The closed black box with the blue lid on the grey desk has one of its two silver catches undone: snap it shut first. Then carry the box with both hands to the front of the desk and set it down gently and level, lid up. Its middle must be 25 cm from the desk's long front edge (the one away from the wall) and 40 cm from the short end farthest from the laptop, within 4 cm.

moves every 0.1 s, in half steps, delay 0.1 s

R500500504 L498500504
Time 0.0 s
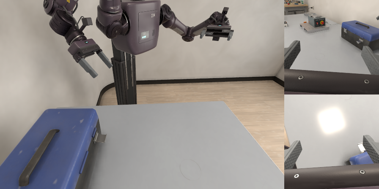C537 R463562370562573471474484405110e474464407 L587544419449507415415506552110e595571545

R498502502502504500500 L499500506
R494504495504508502500e500500502
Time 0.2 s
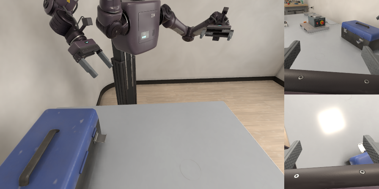C537 R463562370562573471473485405110e474464407 L587544419449508415415506552110e595570545

R489510485508516505500e501494512
R486514475513526507500e509500507
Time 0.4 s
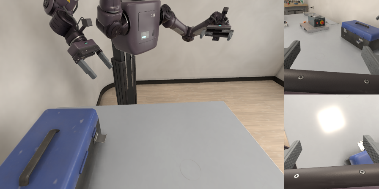C537 R463563368560574470470487406110e474464408 L587544419449508415415506552110e595570545

R483518466517536508500
R480522456517542510500
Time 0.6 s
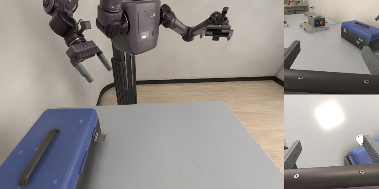C537 R461565365555578468459491409110e475463410 L586544420449508415415506552110e595570545

R482524452517546510500
R482522452513550509500
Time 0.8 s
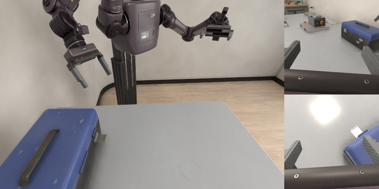C537 R459568359546582465445496417110e479464409 L587544419449508415415506552110e595570545

R486520455509550507500e556530481
R490520457505550507500e556532483 L499500506
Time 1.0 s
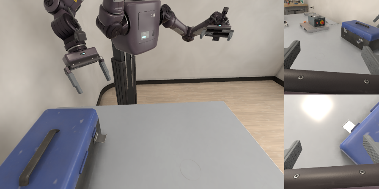C537 R458570353537585462430498429110e484466408 L587544419449508415415506552110e595570545

R492520457502552504500
R496518459498552502500
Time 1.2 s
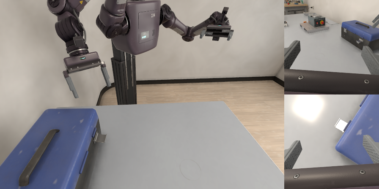C537 R457572348527586457418498443110e490469407 L587544419449508415415506552110e595570545

R499518464496552500500
R503520470492550497500
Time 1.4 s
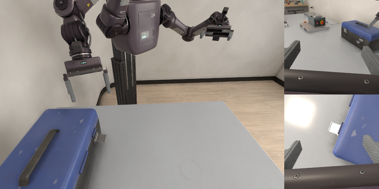C537 R457575343518586452408497461110e496472408 L587544419449508415415506552110e595570545

R504518476490546495500e539524510
R506514480490542495500e531520513
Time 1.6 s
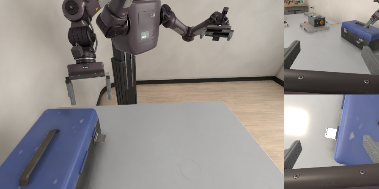C537 R457577339510585447402498478110e501475409 L587544419449508415415506552110e595570545

R503510488490532497500
R503506494492520497500
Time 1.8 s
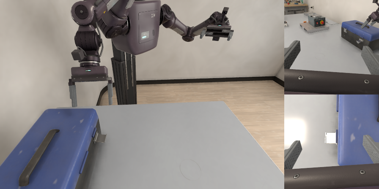C537 R458579337503582444400499493110e504476412 L587544419449508415415506552110e595570545

R502502498496510498500
R500500502498504500500
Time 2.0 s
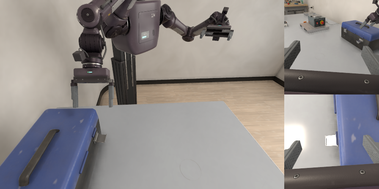C537 R458579336501581442400500499110e507478413 L587544419449508415415506552110e595570545

hold
hold
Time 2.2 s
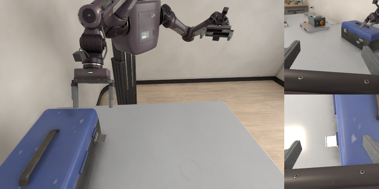C537 R458579336500581441400500500110e508479413 L587544419449508415415506552110e595570545

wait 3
R497498506
hold
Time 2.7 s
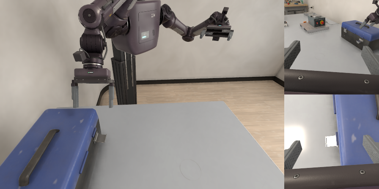C537 R458579336500581441400500500110e508479413 L587544419449508415415506552110e595570545

R497498506
hold
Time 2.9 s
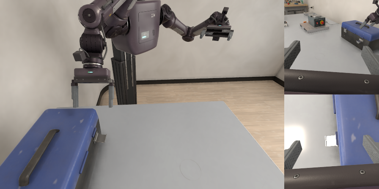C537 R458579336500581441400500500110e508479413 L587544419449508415415506552110e595570545

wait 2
Re480486494
Re458466498
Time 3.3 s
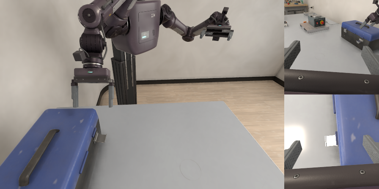C537 R458579336500581441400500500110e508478413 L587544419449508415415506552110e595570545

R498498504e450462499
Re448466499
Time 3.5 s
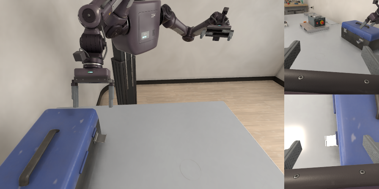C537 R458579336500581441400500500110e503474415 L587544419449508415415506552110e595570545

Re444468497
Re442472497
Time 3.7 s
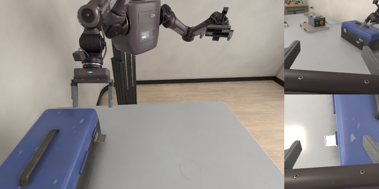C537 R458579336500581441400500500110e497470416 L586544419449508415415506552110e595570545

R506502503500504500500e466486495
R516506501502510500500e505504492
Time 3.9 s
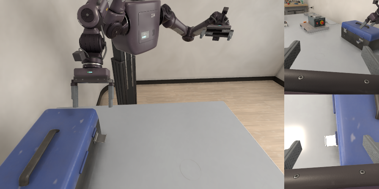C537 R458579336500581441400500500110e490466417 L587544419449508415415506552110e595570545

R532512501504516500500
R548522500504526500500
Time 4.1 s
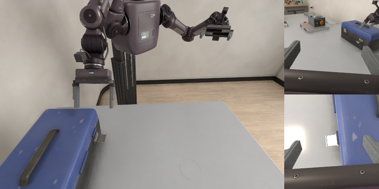C537 R459580336498581442400500504110e489465418 L586544419449508415415506552110e595570545

R556530499506532499500
R558532497506532499500
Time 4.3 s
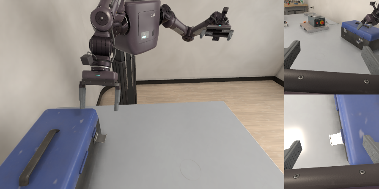C537 R465583336493582444401500513110e496468420 L587544419449508415415506552110e595570545

R548546498504528498500
R534564501502524500500
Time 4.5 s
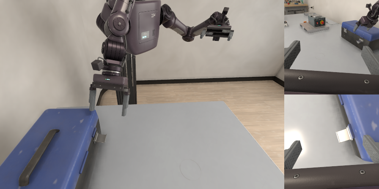C537 R471586335486584447403500525110e502471421 L587544419449508415415506552110e595570545

R518582504500518500500e540558435
R506596505496512500500e548578432
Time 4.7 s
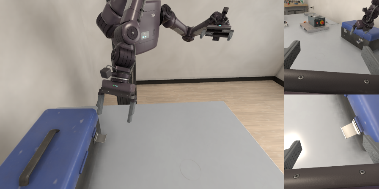C537 R475593335481584450406500534110e507476417 L587544419449508415415506552110e595570545

R500600504496508502500e559600443
R498594502496506502500e556606457
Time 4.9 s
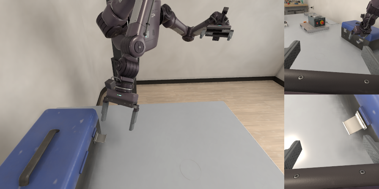C537 R476604335479584450408500539110e512483411 L586544419449508415415506552110e595570545

R498580496498504500500e536592457
R495564486498502500500e520578458
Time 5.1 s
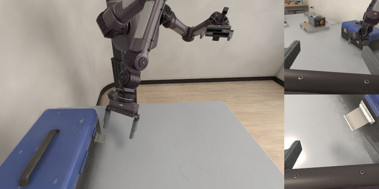C537 R476615335477583449409500541110e518494407 L587544419449508415415506552110e595571545

R492542475e509560463
R491518467500500500500
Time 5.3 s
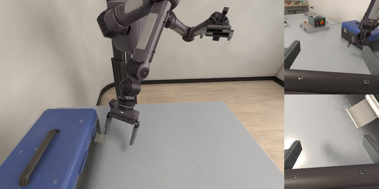C537 R476622333477583449409500542110e521502403 L587544419449508415415506552110e595570545

R495490469
R496468480 L499500506500500500491
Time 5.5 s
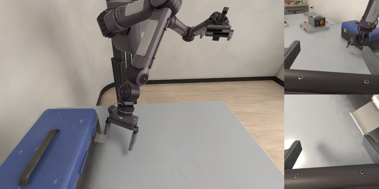C537 R475625329477583449409500542110e521506401 L587544419449508415415506552110e595570545

R499454492 L495504506
R496446498 L486510503500498500481
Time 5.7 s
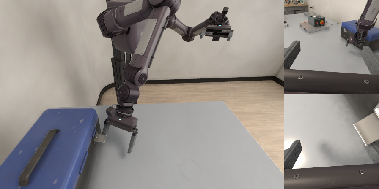C537 R474622326477583450409500542110e520504400 L586544419449508415415506552110e595570545

R494454499 L467522493502498500500
R492464501 L447536483506496499481
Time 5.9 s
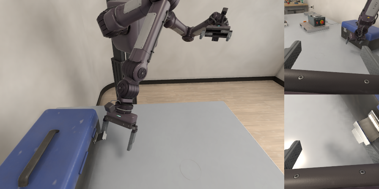C537 R474617326477583449409500543110e519500402 L585545419449508414414506552099e594571546

R490472503 L432550478508494497500
R489482505 L422556477508494497489
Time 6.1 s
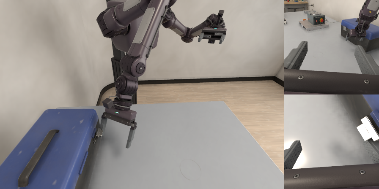C537 R473613326477583449409501542110e518498404 L580549417450510414414505551080e593573545

R495488508 L418556478508494497500
R507490509 L418556478508492497490
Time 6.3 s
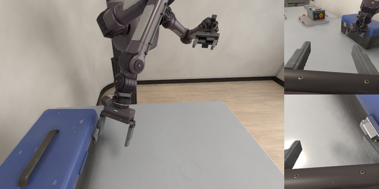C537 R472611326477583449409501542109e518496405 L571555413452514413413504549069e592576544

R519478508500498502500 L420558477508492499500
R529462509502492500500 L420558477508494499489
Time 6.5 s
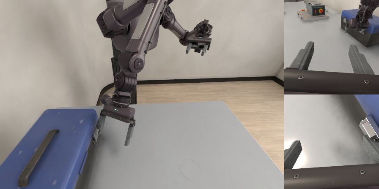C537 R473610326477583449409501542110e518495406 L562561410455517412411504546059e590579542

R526438506502488500500e472450518 L420558477510494497500e473546445
R514416503502484498489e448426515 L418558476510494497490
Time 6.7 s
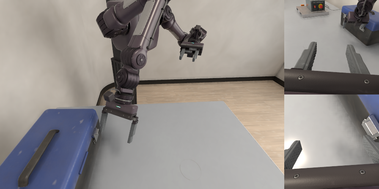C537 R476606327478583449408500540110e518493410 L553567407457520412410503544048e587583539

R494412501504480498500e443430511 L416556474508494497500
R476422498506480499480e448450501 L418556476508494497489
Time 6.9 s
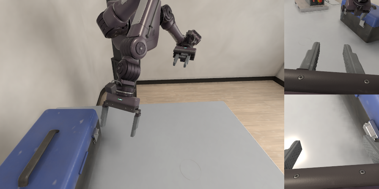C537 R478597327481584448406500534110e513484413 L544574404459524412409502542038e583588535

R452442494506482499500e450468477 L420558477510492497500
R427464489506484499490e448478453 L422560475510492497490
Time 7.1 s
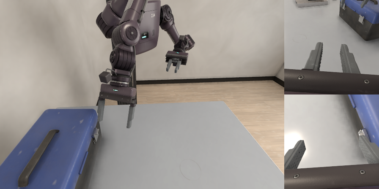C537 R475588327486585449404500526090e507477416 L534580401461528412409502541027e578593531

R409476486506484499500e442486436 L420558473508494497500
R403480483506484499490e434490432 L418558474508494499491
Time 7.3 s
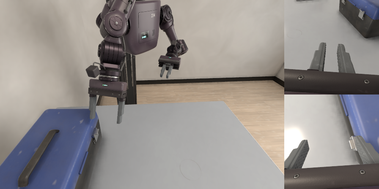C537 R468584325489586450402500520080e501474413 L526586398465532412407501538017e572597527

R401482485506486501500e430494433 L418558476508494499500
R401482487504486500495 L418558476508494497495e465514445
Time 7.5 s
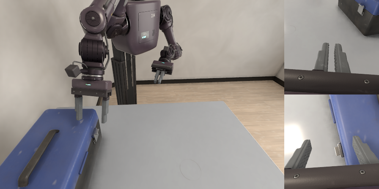C537 R457582323493587452401500514070e494471407 L516593394467535412407501536005e566600524

R405482487504486500500 L422554477508492497500e497500427
R409482488506486501500 L428552477508492497500e514488415
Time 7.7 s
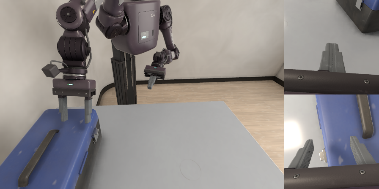C537 R446580321496588453400500509065e486470402 L507599391469538413406500534000e562602519

R427486489504488500500 L441544483506494499500e513484419
R448490495502492500500 L459530490504496498500e508484436
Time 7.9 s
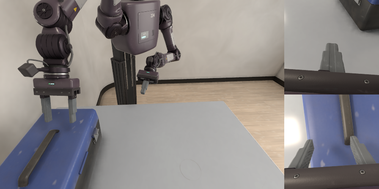C537 R436578319498589455400500504065e479470398 L499605388472542414405500531000e564601511

R472494499 L478516498e500490458
L492504501e496496478
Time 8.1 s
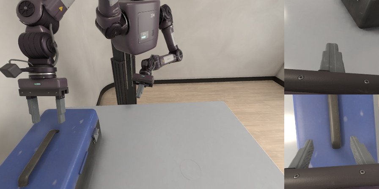C537 R429577318500590456400500500065e474470395 L494609387474543414404500530000e565599505

R500498504500500500500
R502498504 L500500504
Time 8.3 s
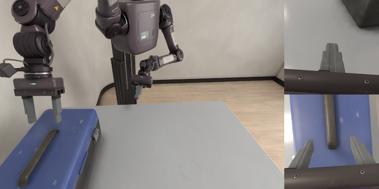C537 R428577318500590456400500500065e473470395 L493609386474544414404501529000e566599504

R500498504500500500490
R498506500504500500500
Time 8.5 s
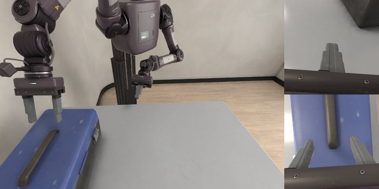C537 R428577318500590456400500500065e473470395 L493609386474543414404500529000e566599504

R500518496508500499484
R501534492514500499500
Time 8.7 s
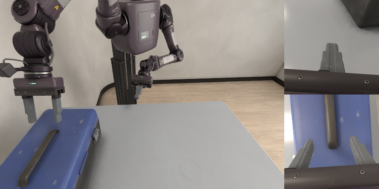C537 R428577318500590457400500500058e473471394 L493609386474543414404500529000e566599504

R501548486522500500497
R499552486522500500500
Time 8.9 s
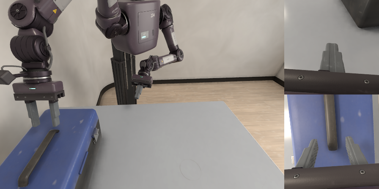C537 R428581316500592462400500500049e472473391 L493609386474543414404500530000e566599504

R499544490516500501500
R500528496510500501500 L500500504500500500500
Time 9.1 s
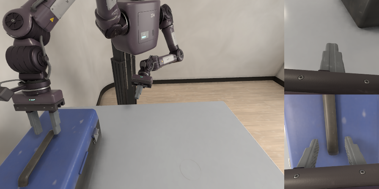C537 R428587314500596470400500500046e470477386 L493610386474544414404500529000e565599504

R502514502506500501500
R500508504
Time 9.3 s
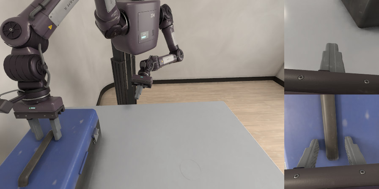C537 R428591313500597475400500500046e469480383 L493610386474544414404500529000e566599504

R500502504
R500500502500500500460
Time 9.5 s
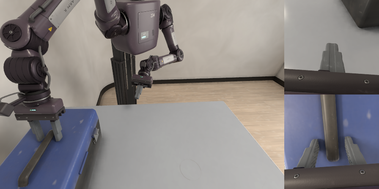C537 R428592313500597476400500500046e469480382 L493609386474544414404500529000e566599504

R500500502500500500460
R500500504500500500460
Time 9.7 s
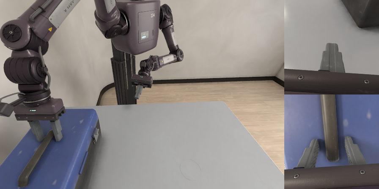C537 R428592313500597476400500500046e469480382 L493610386474544414404500529000e566599504

hold
hold
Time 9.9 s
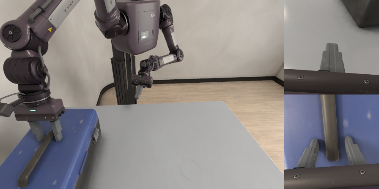C537 R428592313500597476400500500045e469480382 L493610386474544414404500529000e566599504

R498500504498500500469
hold
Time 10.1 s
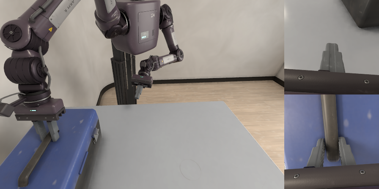C537 R428592313500597476400500500022e469481382 L493610386474544414404500529000e565599504

R500500504500498500500
hold
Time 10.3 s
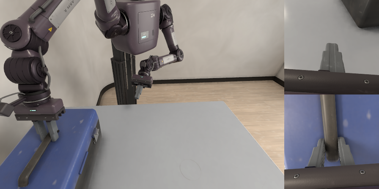C537 R428592313500597476400500500022e469480382 L493610386474544414404500529000e565599504

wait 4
Le512488475
Le530476463
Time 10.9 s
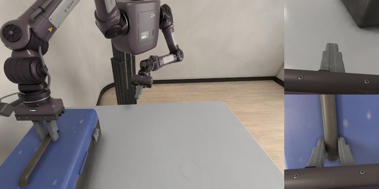C537 R428592313500597476400500500022e469480382 L493610386474544414404500529000e565599504

Le532470459
Le528468458
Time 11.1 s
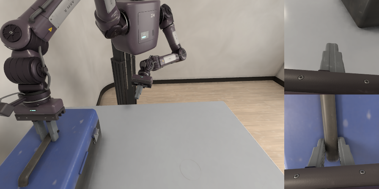C537 R428592313500597476400500500022e469480382 L493610386474544414404500529000e569596501

R502500504500500500500 L498500502e524470460
R511500509500502500500 L492502497e509478463
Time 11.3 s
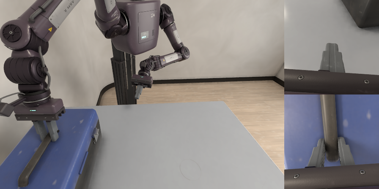C537 R428592313500597476400500500022e469480382 L493610386474544414404500529000e573592497

R525500514500506500500 L487504493e495488467
R548500522500510500500 L481508484
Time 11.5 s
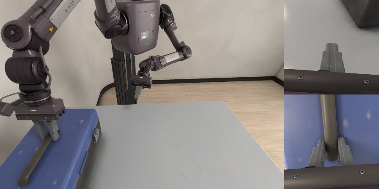C537 R429592313499597475400500501022e469480383 L492610385474544414404500529000e575590494

R566500530500512498500 L476512478
R576500531500514498500 L472512473
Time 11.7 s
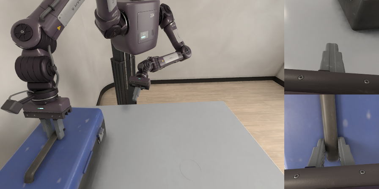C537 R434592316498597475400500507022e473479385 L489611383474544414404500529000e574589491

R578500531500514498500e534496519 L468514471
R578500531500512498500e532496519 L466514471
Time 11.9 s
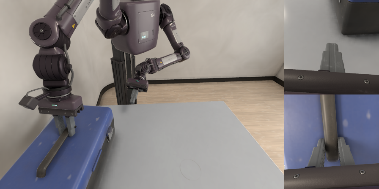C537 R442592319496597475401500514022e478477388 L486612379474544414404500529000e571589487

R575500533502512498500e532498519 L466514471
R573500533502514498500e531500517 L470512471
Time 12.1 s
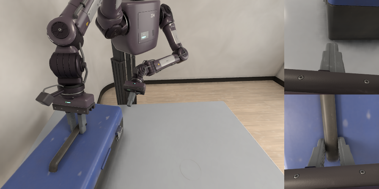C537 R450592322495597475402500520022e482475392 L482614376474544414404500529000e567590484

R570500530502512498500e527502514 L474510472
R556500525500508498500e520504506 L478506472
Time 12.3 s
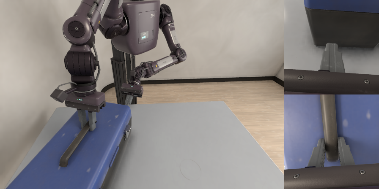C537 R457592325493597476404499526022e487474397 L479616372474544414404500530000e563590481

R539500518500504498500 L484504474
R521500510 L488502477
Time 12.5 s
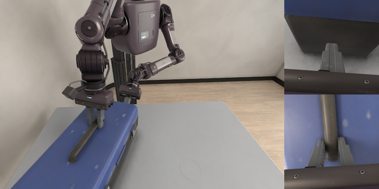C537 R462592327492597476404499530022e490473400 L477616368474544414404500529000e559590479

R509500507 L492500481
L495500488
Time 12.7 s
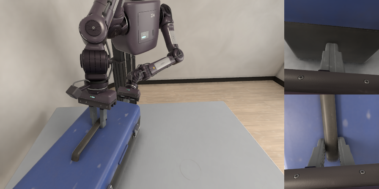C537 R463592327492597476405500530022e491473401 L476616366474544414404500529000e557589477

L497498492e490488481
hold
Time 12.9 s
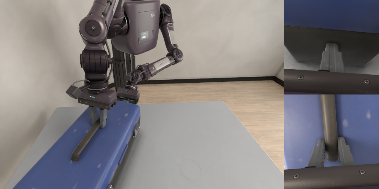C537 R463592327492597476405500530022e491473401 L475617364474544414404500530000e556589476

hold
hold
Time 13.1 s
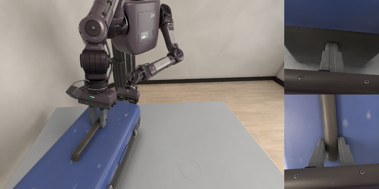C537 R463592327492597476405500530022e491473401 L475617364474544414404500530000e556588474

R505498507
R505490507 L500490498
R505480507 L500478498
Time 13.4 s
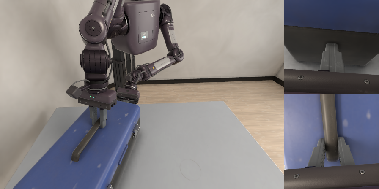C537 R463592327492597476405500530022e491473401 L475617364474544414404500530000e556588474

R503462506 L500464500
R501444510 L500454500
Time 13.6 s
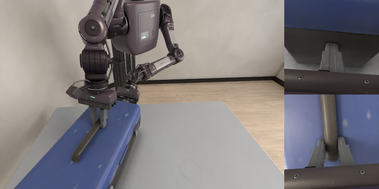C537 R464591326493597476404500529022e491473401 L475615364474544414404500530000e557588474

R501442512 L500456502
R501454512 L498466502
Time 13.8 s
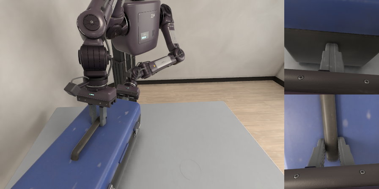C537 R464587326493597477404500529022e490471404 L476611364474544414404500530000e558587474

R501472508 L500480498
hold
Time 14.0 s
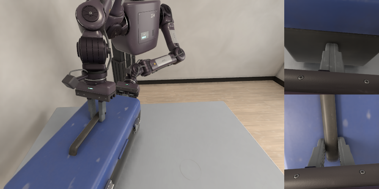C537 R464583327493597477404500529022e490470407 L475607365474544414404500530000e558586474

hold
hold
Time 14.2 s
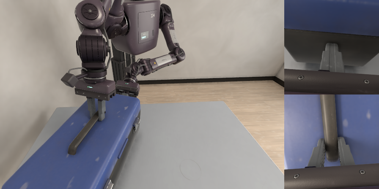C537 R463583327493597476404500530022e490470407 L475606364474544414405500530000e558586473

R515482509 L510496501
R531480509500498500500 L526494500498498500500
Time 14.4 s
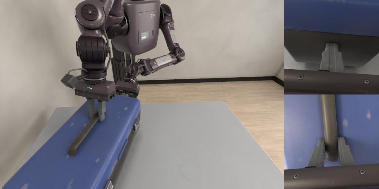C537 R463583326493597477404500530022e490470407 L475606364473544414405500530000e558586473

R556476505500494500500 L546490498498494502500
R574474503500492498500 L562486498498492502500
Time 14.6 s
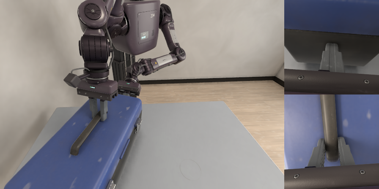C537 R466583327492597477404499529022e492470408 L478606364474544414404500529000e560586474

R586474504498490498500e530516503 L573486497498492500500
R590474504498490498500e532518503 L575486497500492500500
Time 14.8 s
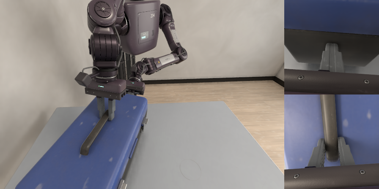C537 R474581326493597477404499527022e494470410 L484605364476544413404500526000e563586476

R590472504498490500500 L577484497500492500500
R588472504500490500500 L577484497498490500500e517500516
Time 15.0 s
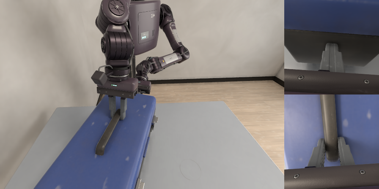C537 R483580326494597477403500524022e498472412 L493603364479544413403500524000e567586479

R588474502498490498500 L577486495498490500500
R590474502498490498500 L577488497498492500500
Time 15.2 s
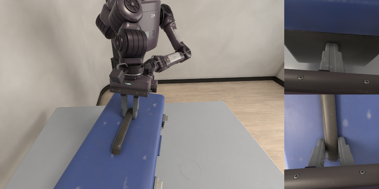C537 R493579325494597477402499521022e500472414 L501602364482544412402500520000e571586482

R592476502498490498500 L577488495498492500500
R592478504498490500500 L579492497498490500500
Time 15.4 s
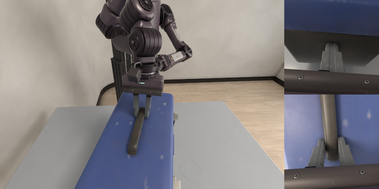C537 R502578325495597477402500518022e502473415 L509601363484544412402500518000e574586485

R592480504498490500500e526528480 L579494497498490500500
R590482504498490498500e526532476 L577496495498492500500
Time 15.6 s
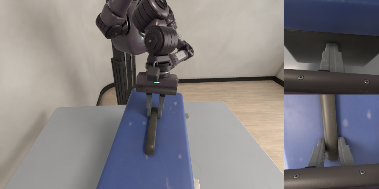C537 R512577324496597476401499515022e504475415 L518600363487545411401500514000e577586488

R590484502498490498500e522532474 L577496495498492500500
R590484504498490498500e521534470 L577498495498492500500
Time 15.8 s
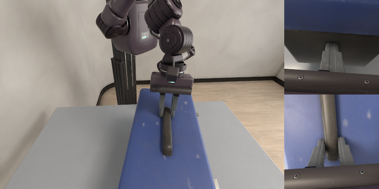C537 R522577324497597476401499512022e507477415 L526600363490544411401500511000e579585490

R588486504498490498500e521536468 L575500495498492500500
R588490504498490498500e523542464 L575504497498490500500
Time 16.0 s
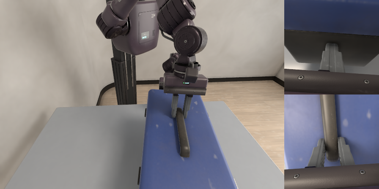C537 R531577323497597476400499509022e510480414 L535600362492544411400500509000e582585493

R584494504498490500500e528550462 L573508497498492500500
R582498503498490498500e528556460 L571512496498492500500
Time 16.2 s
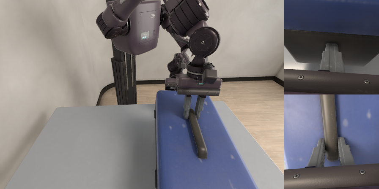C537 R541578323498597476400500506022e513484413 L543601362495544410400500505000e584584495

R580500503498490498500e524558458 L569512496498492500500
R578500505498492498500e518560453 L569514496498492500500
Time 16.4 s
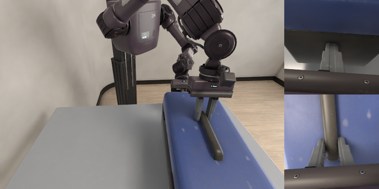C537 R549580322499597477400500503022e516489411 L550603361498544410400500502000e585583497

R574500505498492500500e512564451 L563516496498492500500
R566504506498492500500e507564446 L556518497498494500500
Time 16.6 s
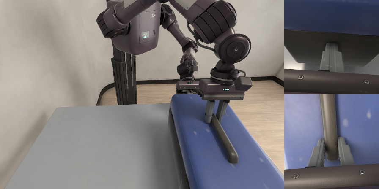C537 R558582321500597477400500500022e519494408 L558605361500544410400500500000e586583498

R551508509498492498500e504562452 L547520496498496500500
R535512509e500554456 L534524497498496500500
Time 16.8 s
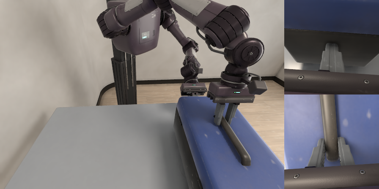C537 R565584321499597477400499498022e520500405 L564607360502544410400500497000e587582499

R521512510498496500500e497548462 L518522500
R511508511e493538461 L510520501
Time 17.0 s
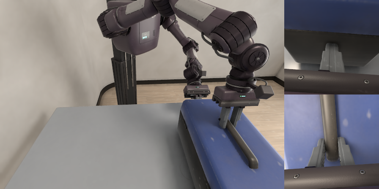C537 R569587321501597476400500496022e522504404 L568610360503544410400500496000e587583500

R505502512e493532467 L504518500
R501498512e495532471 L502514500
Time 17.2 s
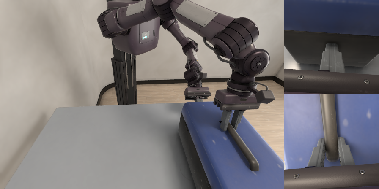C537 R571590321500597477400499495022e522507402 L569613360504544410400500496000e587583500

R499500512 L498510502
R501502512 L498508502
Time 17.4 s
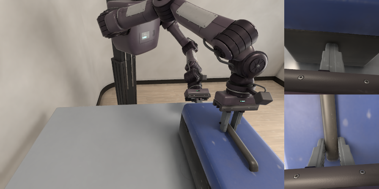C537 R571591321501597476400500496022e523509403 L569615360504544410400500496000e586583500

R501500510 L500506500
hold
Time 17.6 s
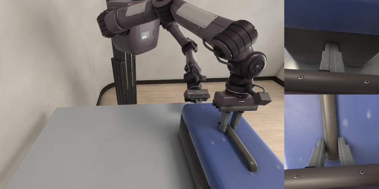C537 R570592321501597476400500496022e523509402 L569616360504544410400500496000e586584500

hold
hold
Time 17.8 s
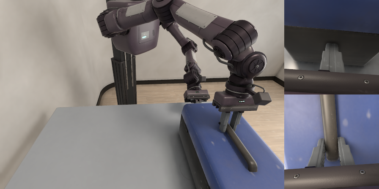C537 R570592321501597476400500496022e523509402 L569616360504544410400500496000e586584500

R501500510500498500523
hold
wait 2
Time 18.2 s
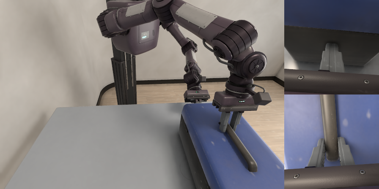C537 R570592321501597476400500496022e523509402 L569617360504544410400500496000e586584499

hold
L500498502
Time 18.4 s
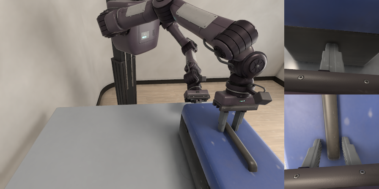C537 R571592322501597476400500495043e523509402 L569616360504544410400500496000e586584499

R495500506500500500522 L500498504
R496490500 L499496514
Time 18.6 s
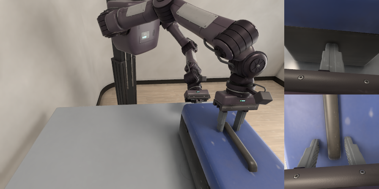C537 R571592321501597476400500495045e523509402 L569616360504543410400500496000e586584499

R497478490500498500525e477530446 L499494530500498500526
R486464479e468524437 L499488552502498500500
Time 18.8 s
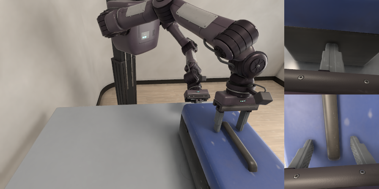C537 R571591321501597476400500496067e523509402 L569616360504543410400500496000e586584500

R470460471498500502520 L502482568504500500540
R446454471496500500500 L511474581508500501540
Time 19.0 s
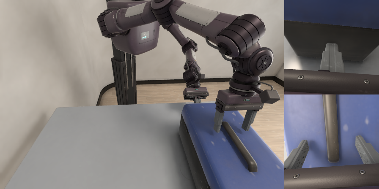C537 R570587317501597476400500495084e521510398 L569615365505544410400500495002e588584505

R422460477494500499512 L518468590514500499540
R411464480492500499500 L522464586516500499540
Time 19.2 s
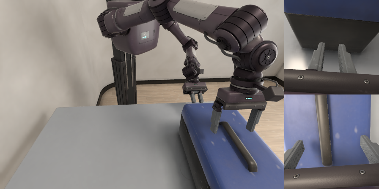C537 R565582313501597475400500495101e519507397 L570612374504547412400500495031e591582512

R413468482494500499500 L523466574516500501535
R429478486496500502500 L520478550512502501500
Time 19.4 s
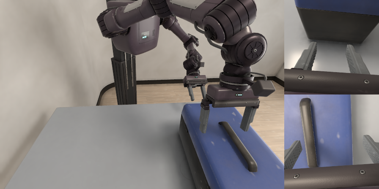C537 R555578310502596472400500495110e520504401 L572608383505552415400500495060e594579519

R451486491496500502500 L512488527508500501500
R474494498 L505496512504500500500
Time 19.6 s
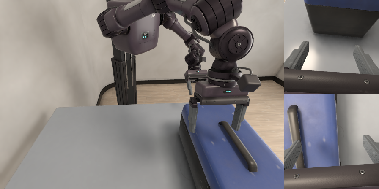C537 R547575308502595470400500495110e520502403 L575605389504556417400500495080e596577522

hold
hold
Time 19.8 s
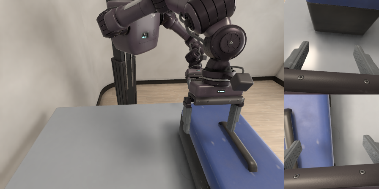C537 R544574307501595469400500495110e520501404 L575605390504557418400500495080e596576523

hold
hold
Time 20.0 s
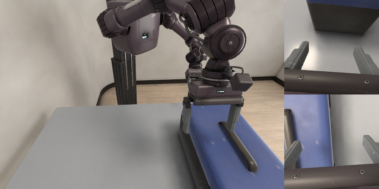C537 R544574307501595469400500495110e520501404 L575605390504557418400500495080e596576523

L500500504
L499500506
hold
L499500506
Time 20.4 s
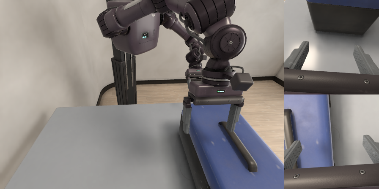C537 R544574307501595469400500495110e520501404 L575605391504557418400500495080e596576523

hold
hold
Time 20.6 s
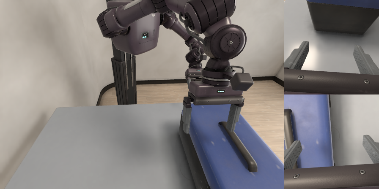C537 R544574307501595469400500495110e520501404 L575605391504557418400500495080e596576523

hold
hold
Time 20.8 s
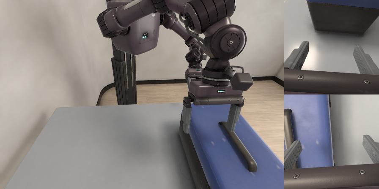C537 R544574307501595469400500495110e520501404 L575605391504557418400500495080e596576523

hold
hold
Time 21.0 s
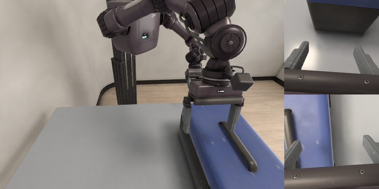C537 R544574307501595469400500495110e520501404 L575605391504557418400500495080e596576523

hold
hold
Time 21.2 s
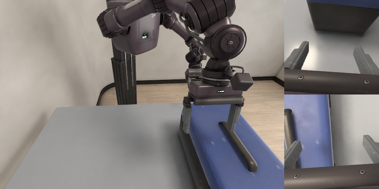C537 R544574307501595469400500495110e520501404 L575605391504557418400500495080e596576523

hold
hold
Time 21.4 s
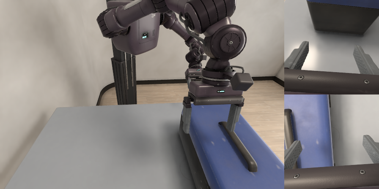C537 R544574307501595469400500495110e520501404 L575605391504557418400500495080e596576523

done
